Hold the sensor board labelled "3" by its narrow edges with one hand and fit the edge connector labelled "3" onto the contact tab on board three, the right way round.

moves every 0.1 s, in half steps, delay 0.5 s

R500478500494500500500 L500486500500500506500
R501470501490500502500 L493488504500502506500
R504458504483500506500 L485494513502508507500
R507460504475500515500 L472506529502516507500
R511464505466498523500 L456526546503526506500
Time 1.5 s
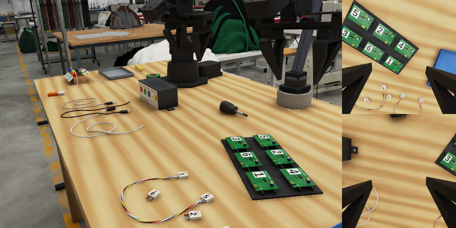C521 R512539438500600502560501420066 L553538379501600500560499420066

R517476505461494529500 L443544562503534506500
R520488508458490532500 L436558575504540504500
R523494511455484532500 L436566580504542504500
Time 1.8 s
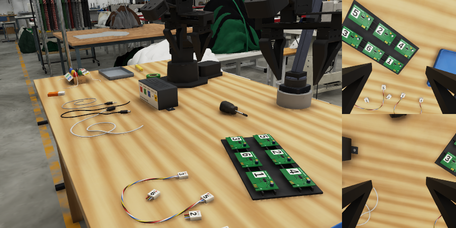C521 R512539437500600501560501420066 L553538379501600500560499420066

R526494514454478531500 L439570586504542504500
R530496518455472526500 L445574586504540507500
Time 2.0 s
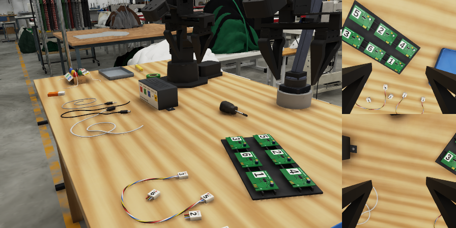C521 R512540437497600499560501420066 L552539380500600500558500418066

R536496523457468522500 L451576586504540507500
R540500525458466518500 L462578580503536506500
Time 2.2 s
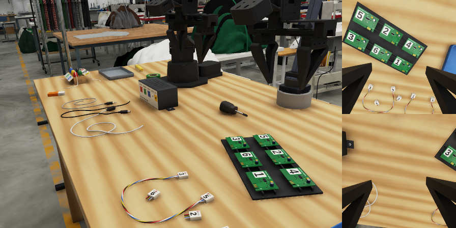C521 R513540437490599492560500420066 L549542384500600501551501414066

R543502528462466513500 L473578571503532503500
R541504526469468509500 L483572558503524503500
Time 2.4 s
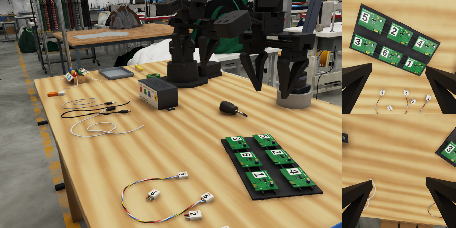C521 R515543438481597483563498422066 L544548390500600502541502409066

R537506525475472506500 L488560544503518503500
R529512519483480503500 L491544530503512503500
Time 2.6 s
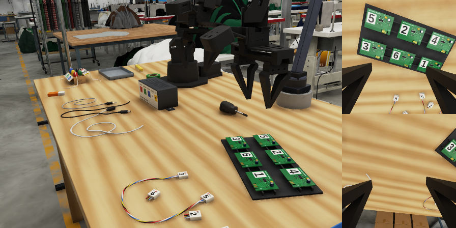C521 R517545439475593472568496427066 L540554396500600502531502405066

R520520511490486502500 L496530518
R511516505496492501500 L499518510
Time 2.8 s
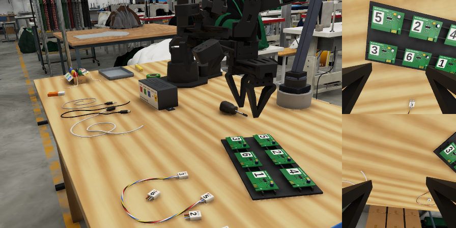C521 R519548441472588462574494433066 L537561402499600503521503402066

hold
R503500500
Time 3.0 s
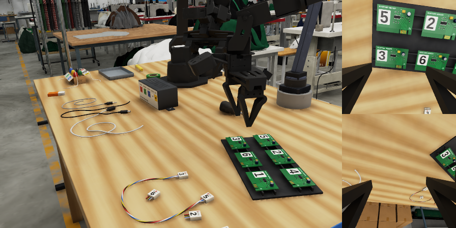C521 R523551443473584453580492440066 L536568406500600504513504401066

L499498504
hold
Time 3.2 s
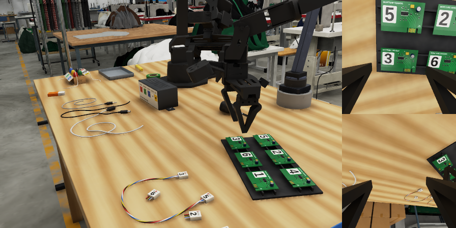C521 R524553444475582449583491444066 L536571408499600504510504401066

L499500501
L496506496
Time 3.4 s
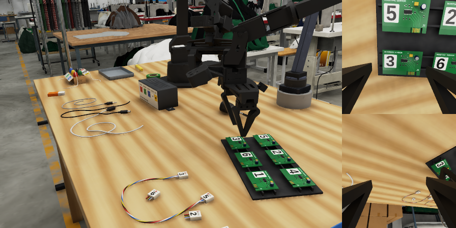C521 R526556445476581447585491448066 L535574410500600504509505400066

L496514493500500500500
L494524489501498499500
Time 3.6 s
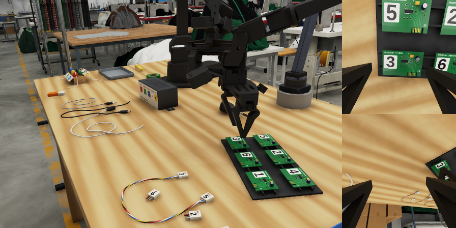C521 R526556445476581447585491448066 L535574410500600505509505400066

L494528489
L496528490
L496522493
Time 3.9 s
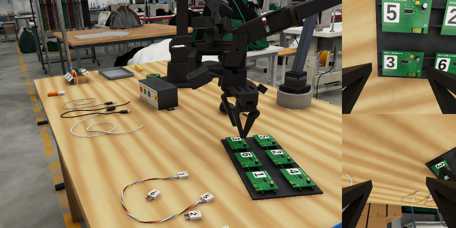C521 R526556445476581447585491448066 L535575410500600505509505400066

L497514497
hold
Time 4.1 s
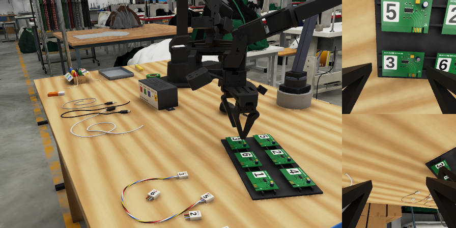C521 R526556445476581447585491448066 L535576410500600505508505400066

L497500500
hold
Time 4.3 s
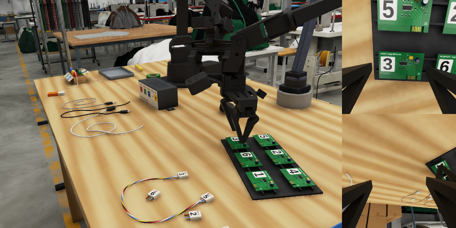C521 R526556445476581447585491448066 L535578409501600505509505400066

hold
L497496500500500500484
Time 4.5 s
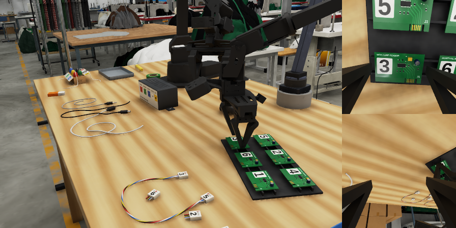C521 R526556445476581447585491448066 L535580408501600505509505401066

hold
hold
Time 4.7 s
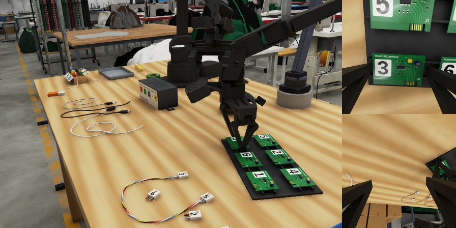C521 R526556445476581447585491448066 L535581408501600505509505401066

hold
hold
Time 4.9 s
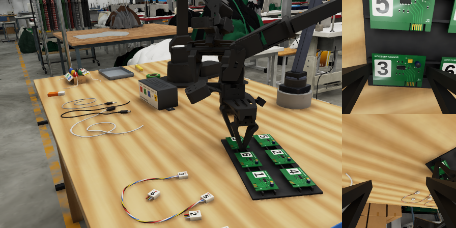C521 R526556445476581447585491448066 L535581408501600505509505401066

hold
L489468503503496506500
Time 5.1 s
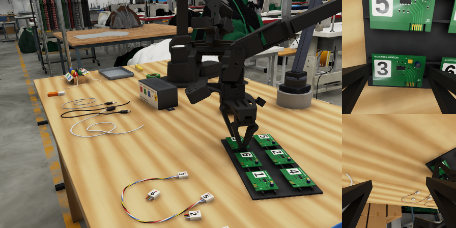C521 R526556445476581447585491448066 L535582408501600505509504401061

L483446503504494510500
L482440505504486510500
L482440502503480511500
L483440503503470511500
L484442502504462510500
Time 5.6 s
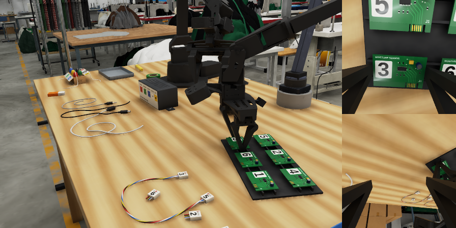C521 R526556445476581447585491448066 L535582408502600505509504401059

L483440503504456510500
L483442503504454510500
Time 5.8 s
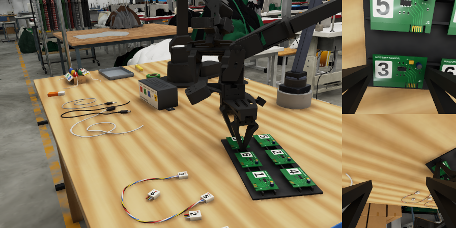C521 R526556445476581447585491448066 L535582408502600505510504401059

L483442503504452510500
L483444503504450510500
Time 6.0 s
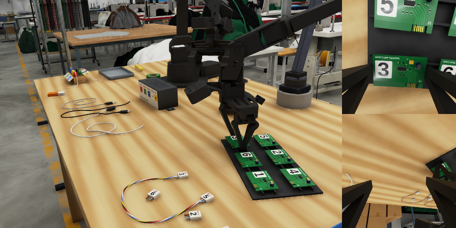C521 R526557445476581447585491448066 L535581408502600505517504401059

L483446503504450510500
L483452503503450508500
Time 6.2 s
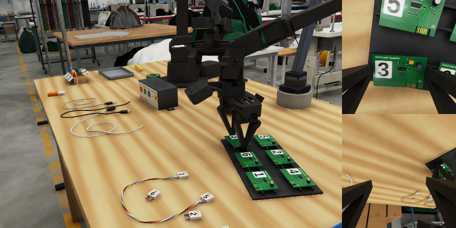C521 R526557445476581447585491448066 L535580408502600505527504404059

L486464503504450507500
L487478502501450504500
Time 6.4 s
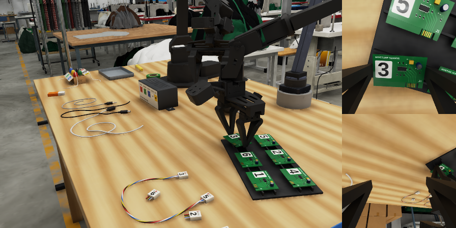C521 R526557445476581447585491448066 L535580408502600505539504408059

L492488503501450501500
L494496500500450500500
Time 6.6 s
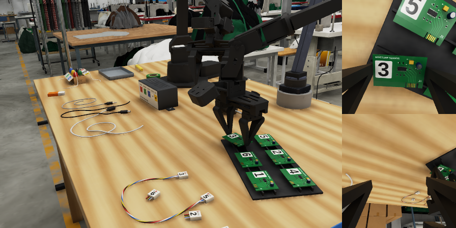C521 R526557445476581447585491448066 L535580408502600505551503414059

L497500500500452500500
L497500500500454500500
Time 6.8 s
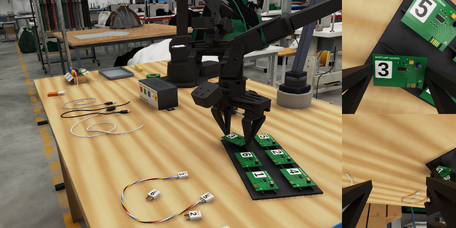C521 R526557445476581447585491448066 L535579408502600505563503422059

L500502500500458500500
L500500500500462500500
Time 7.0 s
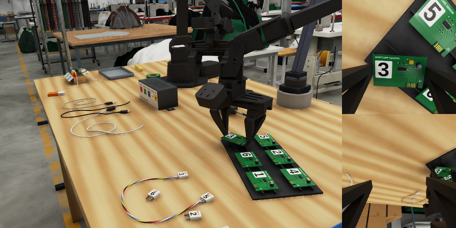C521 R526557445476581447585491448066 L534579408502600505570502429059

L499500499500468500500
L497500500500472500500
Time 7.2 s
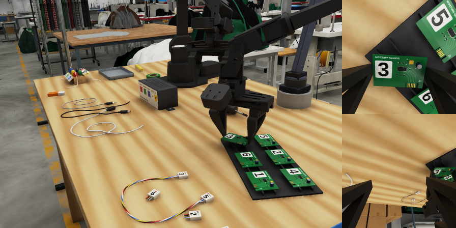C521 R526557445476581447585491448066 L534579408502600505582501442059

L497502500500478500500
L497502500501482501500
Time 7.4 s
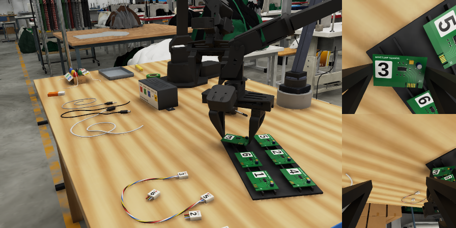C521 R526557445476581447585491448066 L534580408501600505588501453059

L497500500501488501500
L497500500
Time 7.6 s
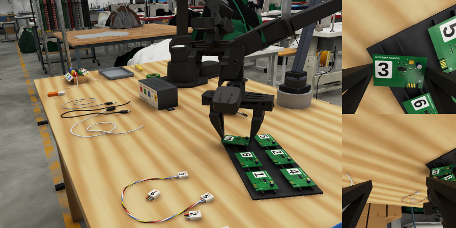C521 R526557445476581447585491448066 L535580408501600505593501463059

hold
hold
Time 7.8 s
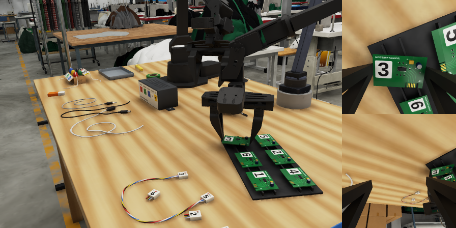C521 R526557445476581447585491448066 L535581408502600505595500470059

hold
hold
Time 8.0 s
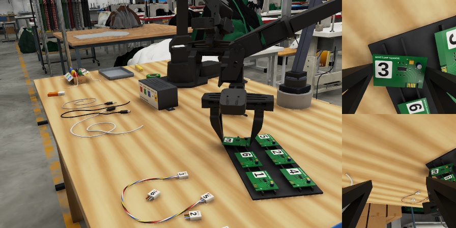C521 R526557445476581447585491448066 L534581408501600505597500474059

L499496499501498501510
hold
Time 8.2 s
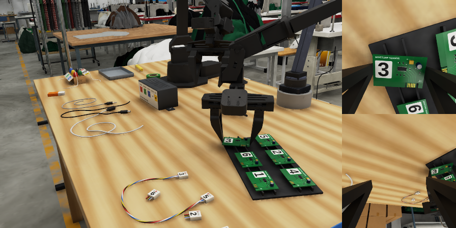C521 R526557445476581447585491448066 L535581408501600505597500475059

hold
hold
hold
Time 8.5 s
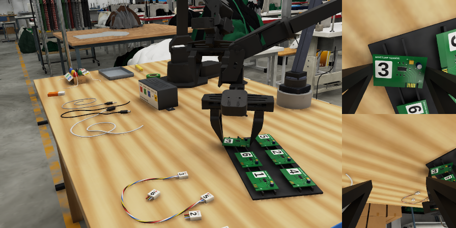C521 R526557445476581447585491448066 L535582408502600505597500475059

L496494499
hold
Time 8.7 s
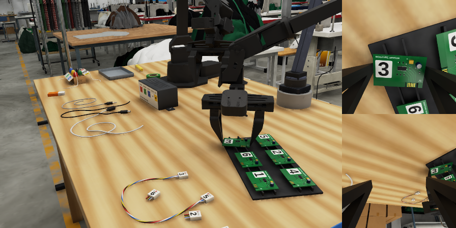C521 R526557445476581447585491448066 L535582408502600505597500475065

hold
R506490491494498500500 L489462497502500507500
R507486484493498502500 L482438496503504511500
R505488474490496504500 L477440489502512510500
R505490466487496507500 L470446485500520508500
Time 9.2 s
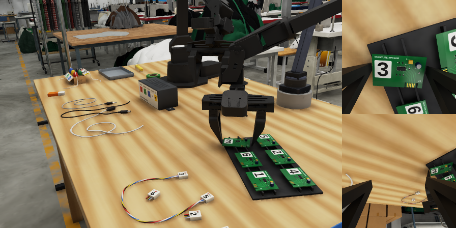C521 R526557445476581447585491448066 L535582408502600505597500476066

R505490455483496509500 L461446477500530508500
R505490446480494512500 L453448471500536508500
R507490440479492513500 L448456464500542508500
R512490436478492515500 L447466460500546508500
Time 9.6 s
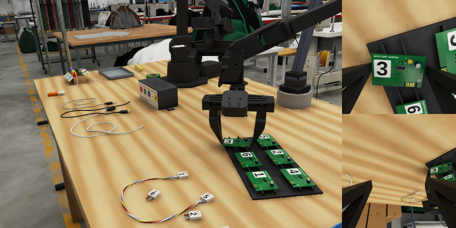C521 R526557445476581446585491448066 L535582408502600505597499475066

R517492436478490515500 L447472457499548510500
R520496436476488513500 L447474454499548510500
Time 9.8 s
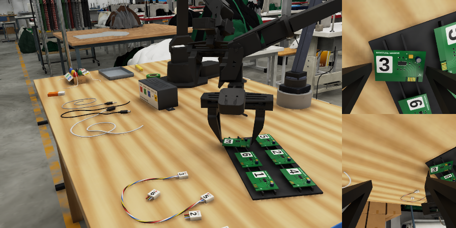C521 R526557444475580445586492449066 L534580407502600505596499471066

R523498436478486512500 L447478451499548510500
R526500436478484512500 L447480449499548510500
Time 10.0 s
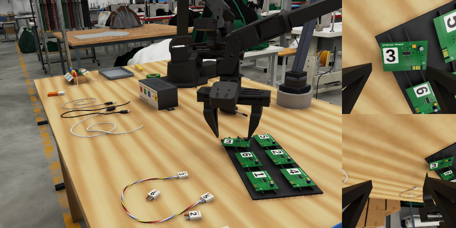C521 R526558441473577442586493450066 L531576405501600505592501461066

R530502437480484512500 L448484447497548509500
R534504439480482512500 L450486446497548509500
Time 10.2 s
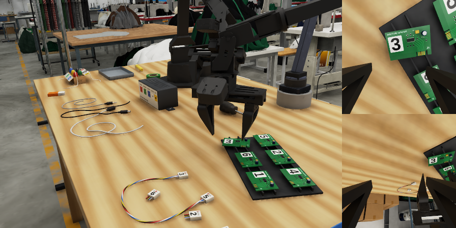C521 R526558437471573438587494451066 L527574402500600505587502450066

R537508441480482509500 L451488447497546509500
R539512443482482507500 L452490446497546509500
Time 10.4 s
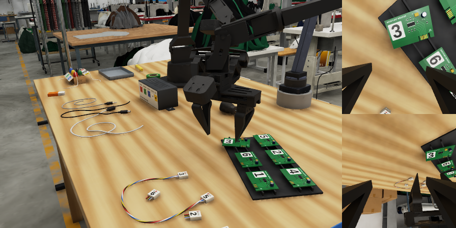C521 R527559432469569434588495454066 L524573399499600505579504439066

R539514448485484505500 L454492447497542509500
R537514453487484504500 L458494451496538507500
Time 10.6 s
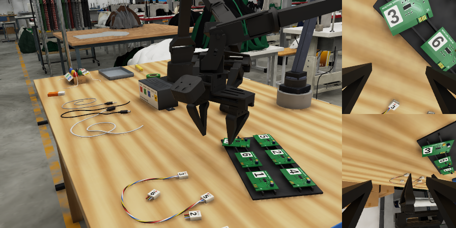C521 R528560429469566431590495456066 L521573397498600505572504431066

R533510460490488504500 L461496457496534507500
R528504466492490503500 L465496464496528507500
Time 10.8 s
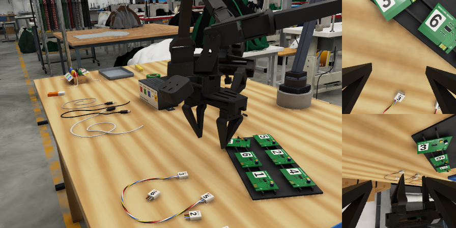C521 R530562424470561426592497460066 L517572392497600504559505419066

R522500471 L468498469497522506500
R518496476 L473498476497518506500
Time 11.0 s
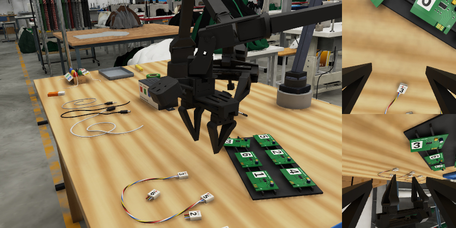C521 R532564420472557423593497464066 L514573388496600504548506412066

R515492479493496499500 L477496483
R512488481 L480494489
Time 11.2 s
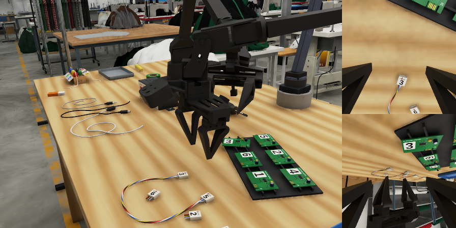C521 R535566417474555420595498468066 L511573385496600504537506407066

hold
hold
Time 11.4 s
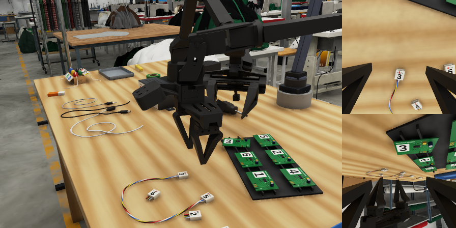C521 R536569415476554419595499470066 L508574382495600504529505404066

hold
hold
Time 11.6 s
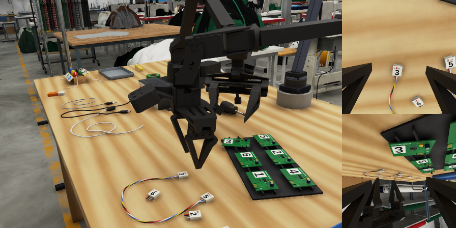C521 R537570414476553419596499471066 L507575380495600503524504403066

R508500500500496497500 L489490497501502504460
R514520508504492496500 L483496497503504506460
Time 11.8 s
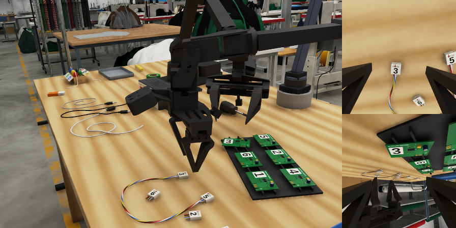C521 R538571413477553418596499472066 L506576379495600503521504402066

R519538512508488494500 L479502496503504506460
R520546514508486494500 L477506498503504506500
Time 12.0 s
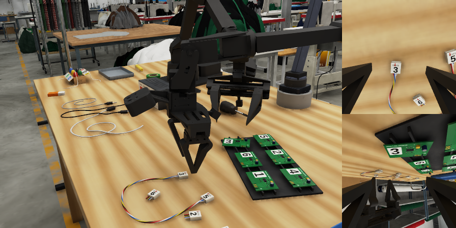C521 R538571413477553418596499472066 L505576379495600503521504402066

R518532504 L477504498
R514516494500492494500 L482502499
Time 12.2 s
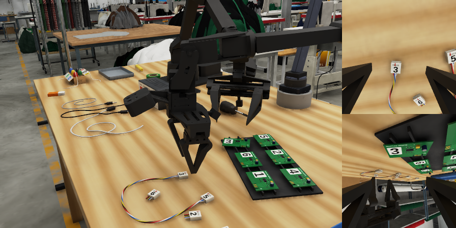C521 R538571413477553418596499472066 L505576379495600503521504402066

R510502490497496497500
hold
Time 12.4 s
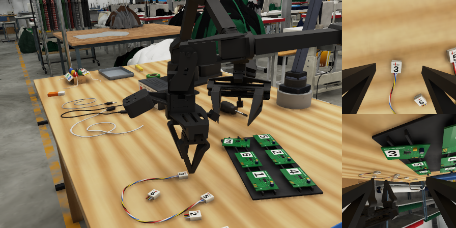C521 R539572413479554418597498474066 L504577379494600504520505402052

hold
hold
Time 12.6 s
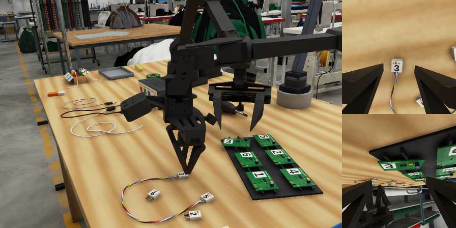C521 R541577414483556419597497478066 L503579379494600504519505402034

R500488489 L490490499
R498494487499500499500 L487496499
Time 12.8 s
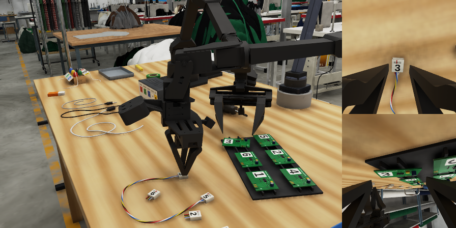C521 R542579414485557419598496479066 L502580379494600505519506402025

R498498487499502499500 L486498500
R498496487 L486496500
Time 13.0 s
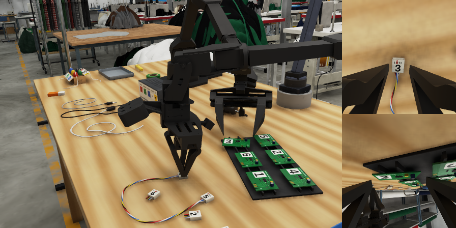C521 R542580414486557419598496480066 L502581379494600505519506402025

R498492487
R498488487
hold
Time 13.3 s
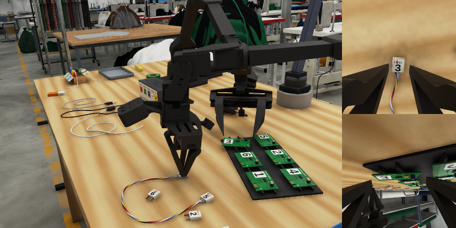C521 R542580414486557419598496480066 L502581379494600505519506402025

R501482487 L494482500500500506500
hold
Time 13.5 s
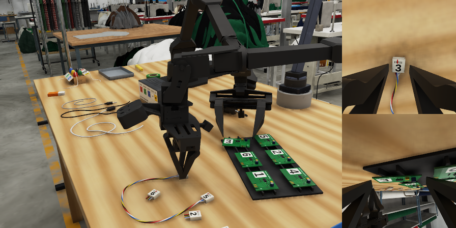C521 R542581414485558420598496480066 L501582379494600505519506402025

L494482500
hold
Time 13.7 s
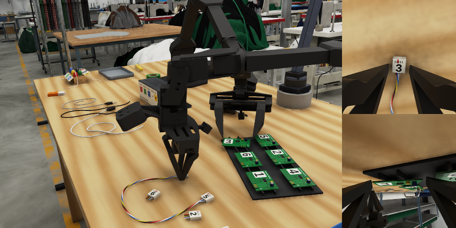C521 R542582414485559420598496479066 L500583379494600505519506402025

R501482490496500499484 L494482500501500504483
hold
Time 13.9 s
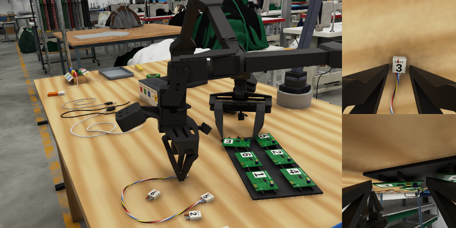C521 R542583414485559420598496479066 L500583379494600505519506402025

hold
hold
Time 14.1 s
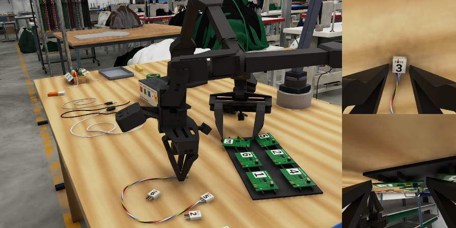C521 R542583414485559420598496479066 L500583379494600505519506402025

hold
hold
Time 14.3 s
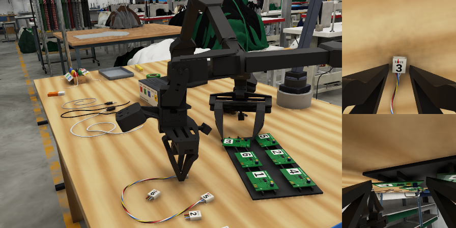C521 R542583414485559420598496479066 L500583379494600505519506402025

R503448486491502497500 L487442507500500511500
R501422482487504496500 L485408507499498516500
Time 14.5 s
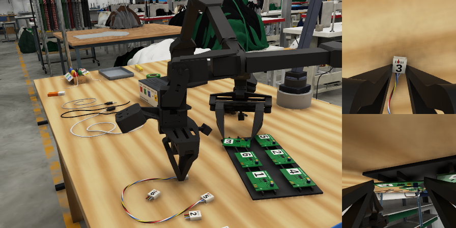C521 R542583414485559420598496479059 L500583378494600504519505402014

R490420470487514499500 L489394512499492516500
R475424457486524500500 L496388516499484513500
R462424444484534502500 L499390521497476514500
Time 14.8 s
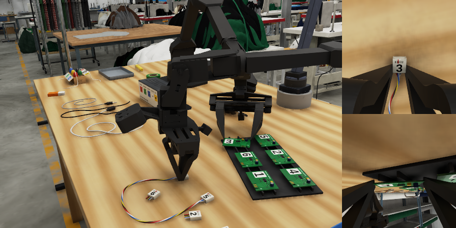C521 R542583414485559420598496479059 L500583378494600504519505402014

R454438441486542500500 L502402524497472514500
R445458447489546500500 L505414527499472513500
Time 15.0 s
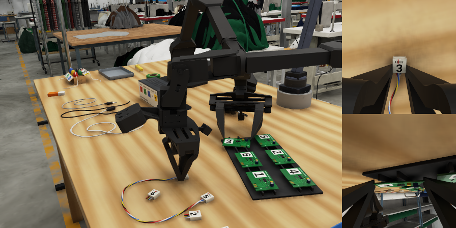C521 R542583414485559420598496479059 L500583378494600504519506402014

R444470451490550499500 L508424527499472513500
R446478459493550499500 L510432527499472513500
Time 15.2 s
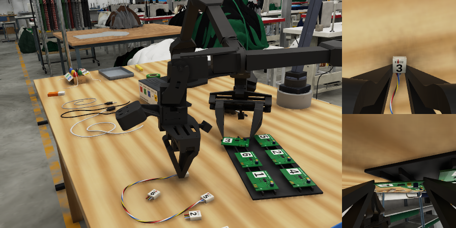C521 R541581413482558421597497476059 L501581379494600504522505403014

R450486466494550497500 L513438527499470513500
R457496475497546497500 L513442527499472513500
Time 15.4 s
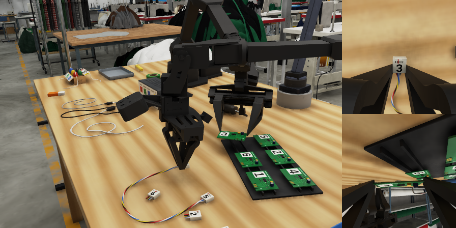C521 R538575409475555420595497468059 L501577380493600503529504404014

R464502482499542496500 L512446528499476513500
R471506486499536496500 L509452525499480513500
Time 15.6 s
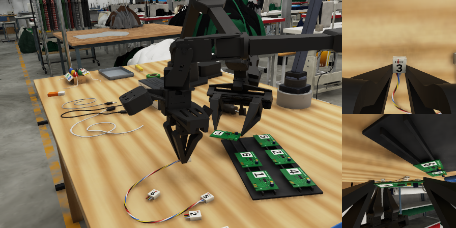C521 R534574405465553423590496456059 L502576382493600501536504407014

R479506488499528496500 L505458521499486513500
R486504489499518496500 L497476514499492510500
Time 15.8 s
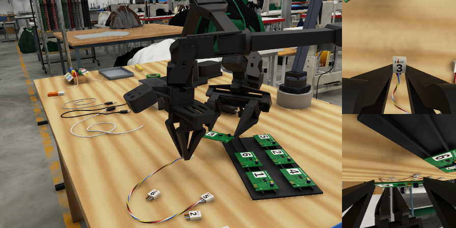C521 R530573402455553428583496445059 L504575384493600500544503410014

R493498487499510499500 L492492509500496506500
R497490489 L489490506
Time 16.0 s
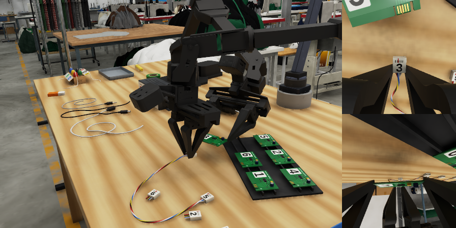C521 R526575401447553434576495435059 L506576385493600499551503414014

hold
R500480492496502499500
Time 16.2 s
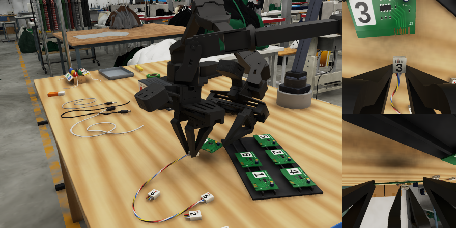C521 R525576400442554439571495430059 L507576387493600498555502416014

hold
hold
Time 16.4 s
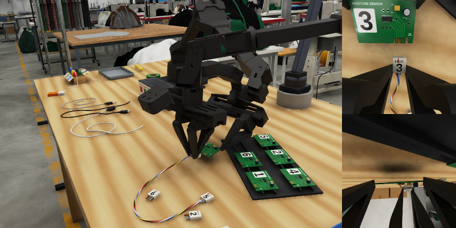C521 R523579400439555443566495425059 L508578388493600497558502418014

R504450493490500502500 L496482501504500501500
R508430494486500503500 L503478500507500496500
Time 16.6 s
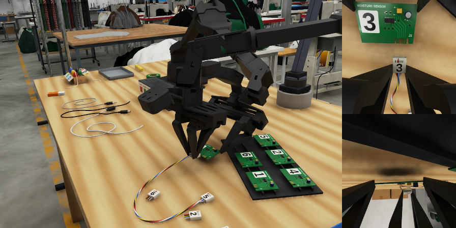C521 R523580400438555444565496424059 L508578388493600497558502418014

R511436494486500506500 L510476498511500491500
R515450495486500509500 L514474497513500490500
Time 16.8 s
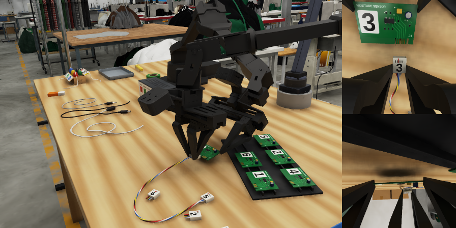C521 R523580400438555444565496424059 L508579388493600497558502418014

R514452494485500510500 L514476497514500488500
R514454494485500510500 L511478500515502490500
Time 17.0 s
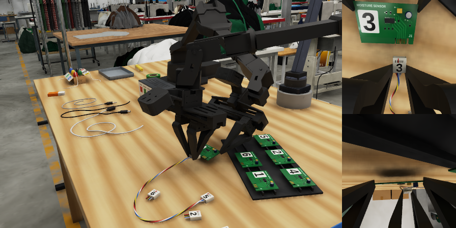C521 R523580400438556445565496424059 L508579388493600497558502418014

R511462491 L506484500513502493500
R510472493 L500488500
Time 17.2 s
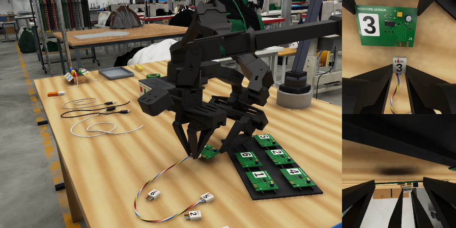C521 R523579400437554444565496424059 L508578389495600499558502418014

L496490499
R506478491493500502500 L494488500501500501500
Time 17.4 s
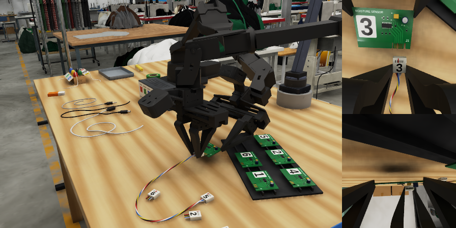C521 R524578400436552443565496424059 L510577388499600502558502418014

hold
hold
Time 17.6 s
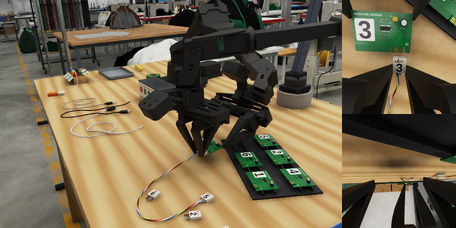C521 R525576400435548442565496424059 L511577389503600506558503418014

L494484503
L493484507
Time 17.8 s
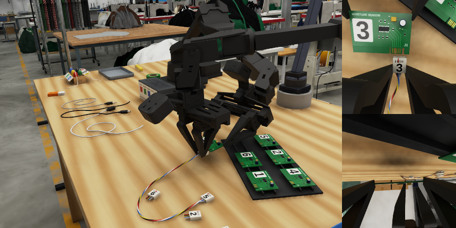C521 R525576400434547442565496424059 L512577389505600508557504418014

L494482509501500501500
L493482510
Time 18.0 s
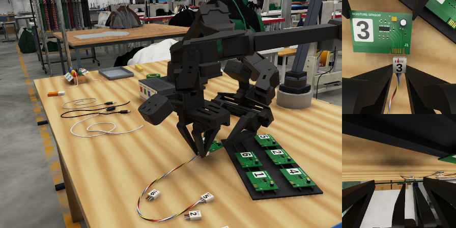C521 R525576400434547441565496424059 L512577389505600508557504418014

hold
L494484509
L494484509
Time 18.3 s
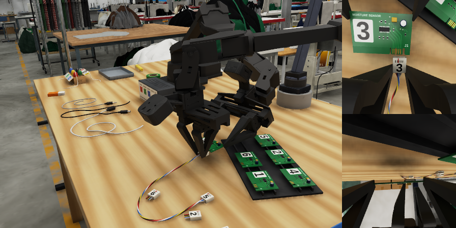C521 R525576400434547441565496424059 L512577389506599508557503418014

hold
hold
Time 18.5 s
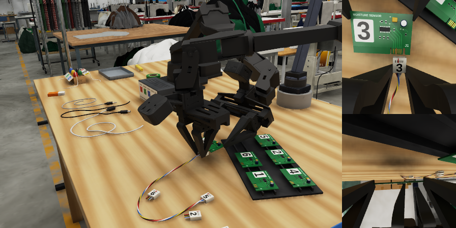C521 R525576400434547441565496424059 L512577389506599508558503418014

hold
L496462507503502506500
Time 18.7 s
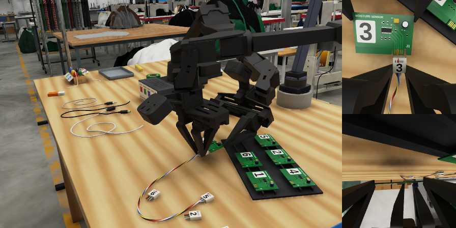C521 R525576400434547441565496424059 L512577389507599508557503418014

L497444509503504508500
L494438509502504510500
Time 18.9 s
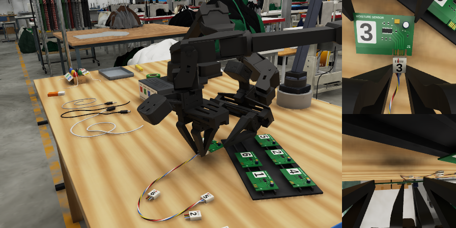C521 R525576400434547441565496424059 L512577389507599508557503418014

L492438509502502513500
L490438510
R501476493 L492438511
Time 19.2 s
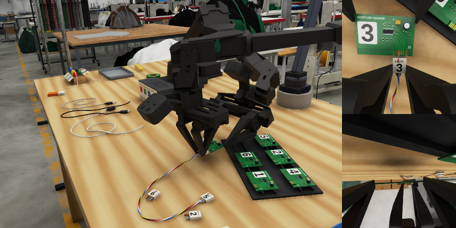C521 R525576400434546441565496424059 L512577389507599508557503418014

R494476492 L493438516
R489476492494502500500 L493438519503502511500
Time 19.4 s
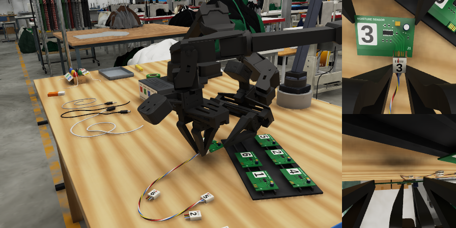C521 R525576400434546441565496424059 L512577390508599509557503418014

L492438520
R486476492 L492438520
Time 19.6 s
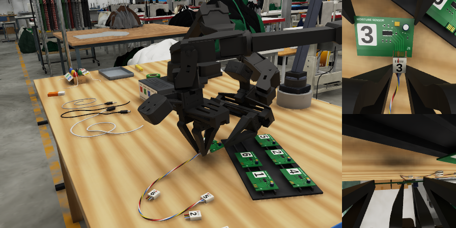C521 R526576400434546441565496424059 L512577390508599509557503418014

hold
hold
R479470490493504502500 L493448524504504510500
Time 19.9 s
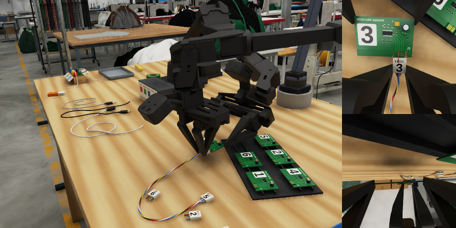C521 R526576400434546441565496424059 L512577390508599509557503418014

R472464489 L498454528504504507500
R463458487490506502500 L499462533506506506500
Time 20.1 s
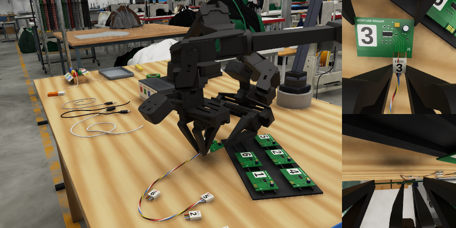C521 R526576400434546441565496424059 L513577390508599509557503418014

R456454485489508503500 L503468537506506503500
R449448484 L508474541506508500500
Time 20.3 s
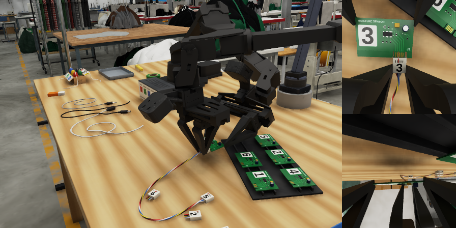C521 R526576400434546441565496424059 L513576390508599509557503418014

R440442481487510504500 L509480545
R432442481487512504500 L512482551506508497500
R425442480 L515484556507510496500
R416442480487514504500 L518486562
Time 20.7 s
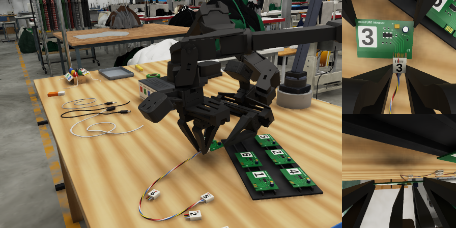C521 R525576400433546441565496424059 L513576390508599509557503418014

R409444479486516503500 L520488569508512494500
R408444480 L520490569
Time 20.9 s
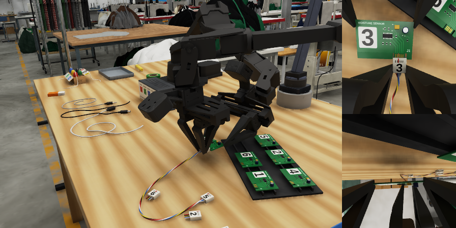C521 R525575399433545441565496424059 L513576390508599509557502418014

R411446480
R413448480489514503500
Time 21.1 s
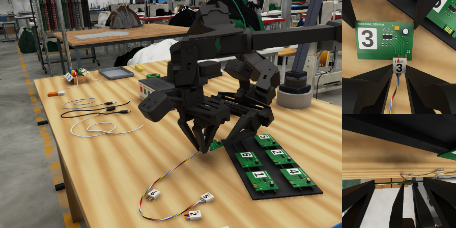C521 R525575399433545441565496424059 L513576390508599509556502417014

hold
hold
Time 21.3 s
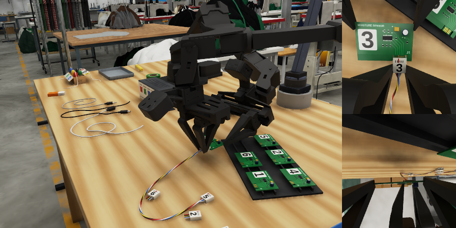C521 R525575399433545441565496424059 L513575390509599509556502417014

R433454483490510502500 L512484554507508498500
R453458485490508502500 L508478541506506500500
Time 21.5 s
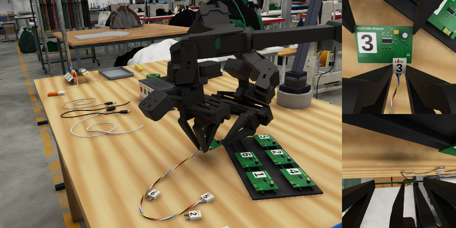C521 R524574399433544441564495423059 L513575390509599509556502417014

R473464488492504500500 L500470528504504504500
R493466490492500500500 L496464516503502506500
R510468493493498499500 L490462504502500507500
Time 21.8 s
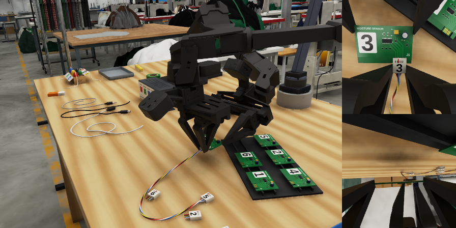C521 R524574399433544441564495423059 L513575390509599509556502417014

R525468497494496500500 L487462493500500508500
R530472498496494499500 L486464492499498510500
L487468490
R523472497496496499500 L489470497500500508500
R513472496496498499500 L492470503
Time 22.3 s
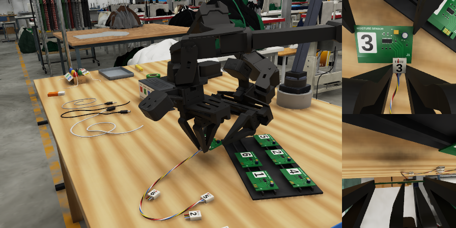C521 R524574399433544441564495423059 L513575390509599509556502417014

R510472496 L492472506502502507500
hold
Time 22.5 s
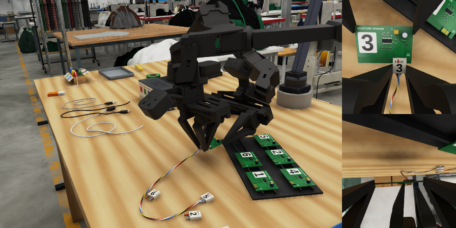C521 R524574399432544441564495423059 L513574390509599509557502418014

hold
R510472496496498499510
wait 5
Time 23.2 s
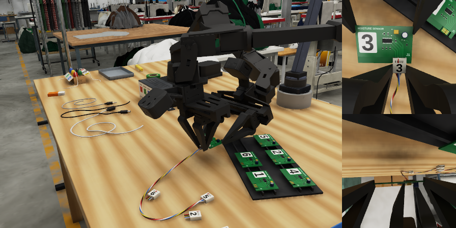C521 R524574399432544441564495423059 L513574390509599509556502417014

R507440496491498497500 L493462504500500508500
R504410501489498497500 L493452504502500510500
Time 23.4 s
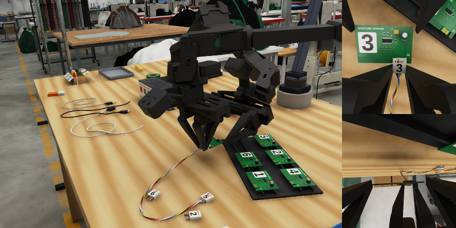C521 R525574399432544441564495424066 L513574390509599509556502417014

R493392521486498497500 L493446504
R480376544486500497500 L493442504502502513500
R466380567 L490444504
R453396583 L489448503500502514500
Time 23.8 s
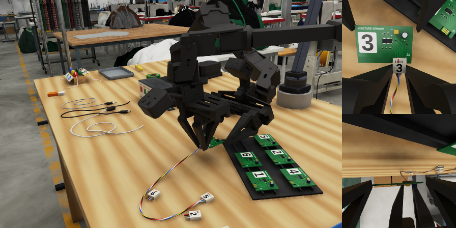C521 R525574399433544441564495424066 L513574390509599509556502417014

R445406594 L486456503499500516500
R444414596 L485464505497500517500
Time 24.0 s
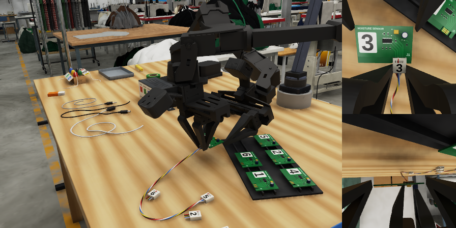C521 R525573400432544441564496424066 L513574390509599509556502417014

R448420591 L485468507497502517500
R456426580491498497500 L485472507497502517500
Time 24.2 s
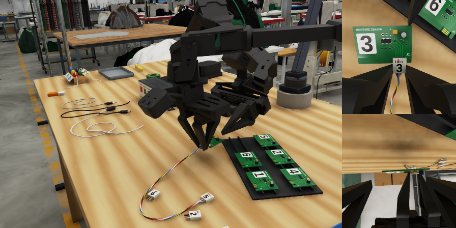C521 R524568403433543440564495424066 L513574390509599509556502417014

R467434560 L487492507497502514500
R475440540 L492512506497502509500
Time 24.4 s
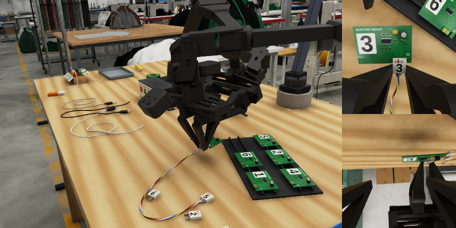C521 R520564410432543440564495423066 L513574390508599509556502417014

R485448521 L492512506
R490454510 L493508504
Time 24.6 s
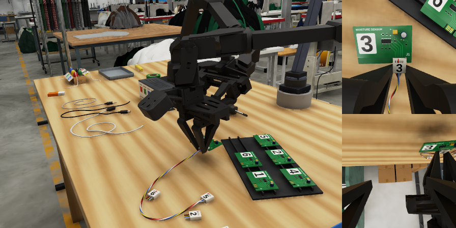C521 R516561418432543440564494423066 L512576390507599508556502417014

L493504504
L494502503
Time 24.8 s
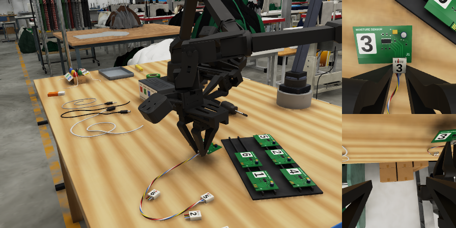C521 R513559424433543440564494424066 L512578391506600507556502417014

hold
L496494501
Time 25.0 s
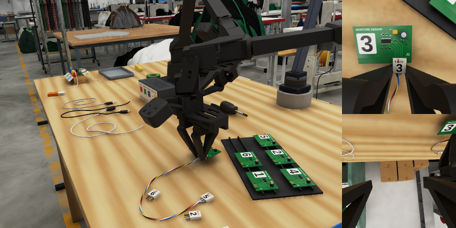C521 R511557427433543440564494424066 L512581391505600506555503417014

L496492501499500504500
hold
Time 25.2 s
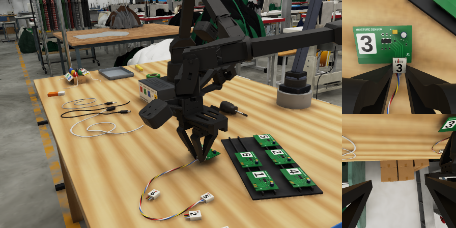C521 R511557428433543440564494424066 L511582391504600506555503417014

L497490503
hold
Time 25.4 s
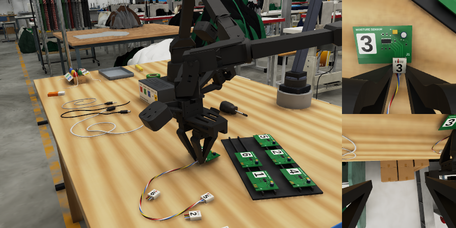C521 R511557428433543440564494424066 L511583391504600506555503417014

L497488503500500503512
hold
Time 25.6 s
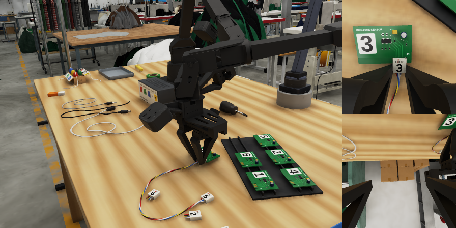C521 R511557428433543440564494424066 L511583391504600506555503417014

hold
R499460499
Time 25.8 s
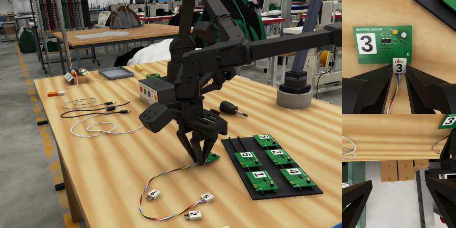C521 R511557428433543440564494424066 L511583391504600506555503417014

hold
hold
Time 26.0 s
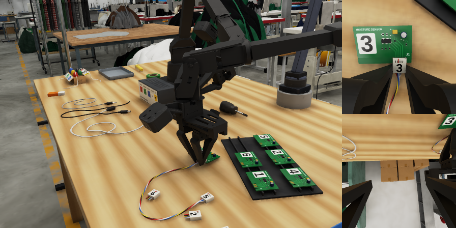C521 R511557428433543440564494424066 L511583391504600505555502417015

L490446502502500510500
L489406495500500514500
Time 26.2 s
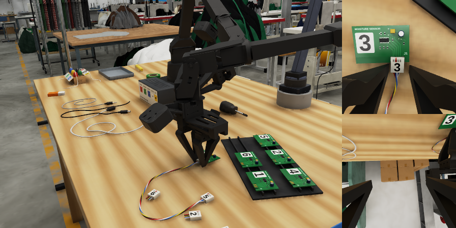C521 R511557428433543440564494424066 L511583391504600505555502417025

L497376486
L505348477500500514500
L516338463500500514500
L529344453
L543360441
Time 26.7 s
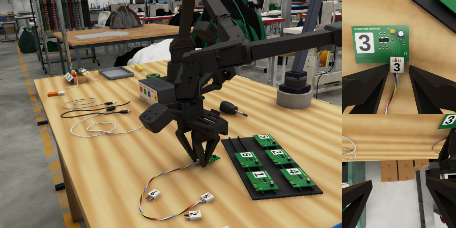C521 R511557428433543440564494424066 L512583390505600505555502417026

L550372437
L554388438
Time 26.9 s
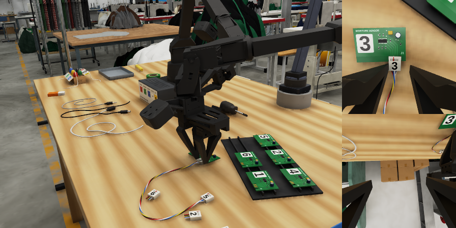C521 R511557428433543440564494424066 L512579390505600505555501417026

L554402444
L546418458
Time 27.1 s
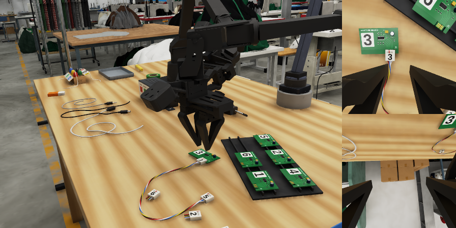C521 R511557428433543440564494424066 L514571387504600505555502417026

L532432470
L519444483
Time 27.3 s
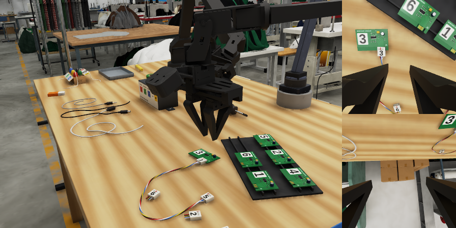C521 R511557428433543440564494424066 L517564383504600505555502417026

L510450490
hold
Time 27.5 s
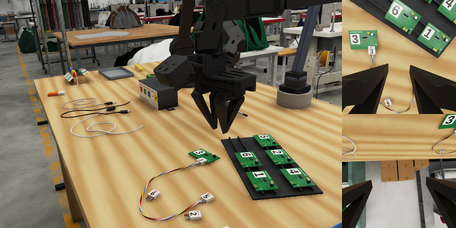C521 R510557428433543440564494424066 L521559379504600505555502417026

hold
hold
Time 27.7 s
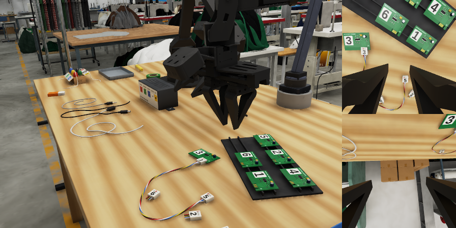C521 R510557428433543440564494424066 L525556376504600505555502417026

hold
hold
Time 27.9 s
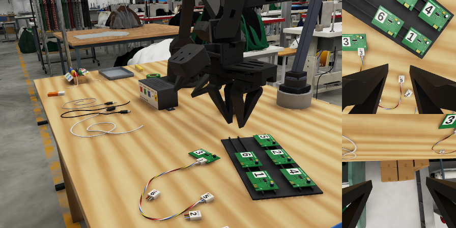C521 R510557428433543440564494424066 L527555375504600505555502417026

hold
hold
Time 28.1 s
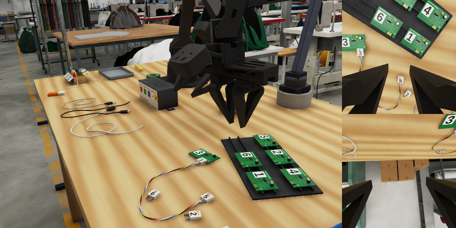C521 R510557428433543440564494424066 L527555374504600505555502417026

hold
hold
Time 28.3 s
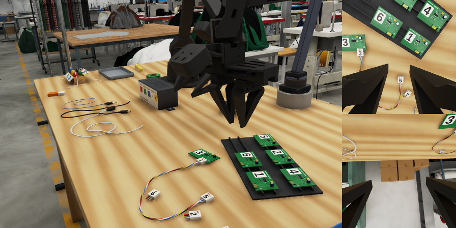C521 R510557428433543440564494424066 L527555374504600505555502417026

hold
hold
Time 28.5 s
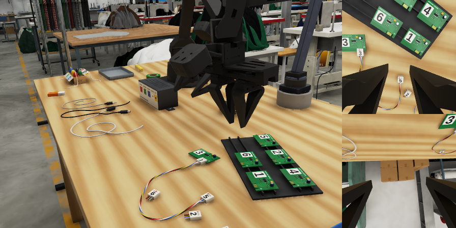C521 R510557428433543440564494424066 L527555374504600505555502417026

hold
hold
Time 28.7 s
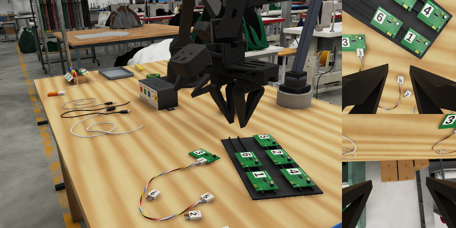C521 R510557428433543440564494424066 L527555374504600505555502417026

done
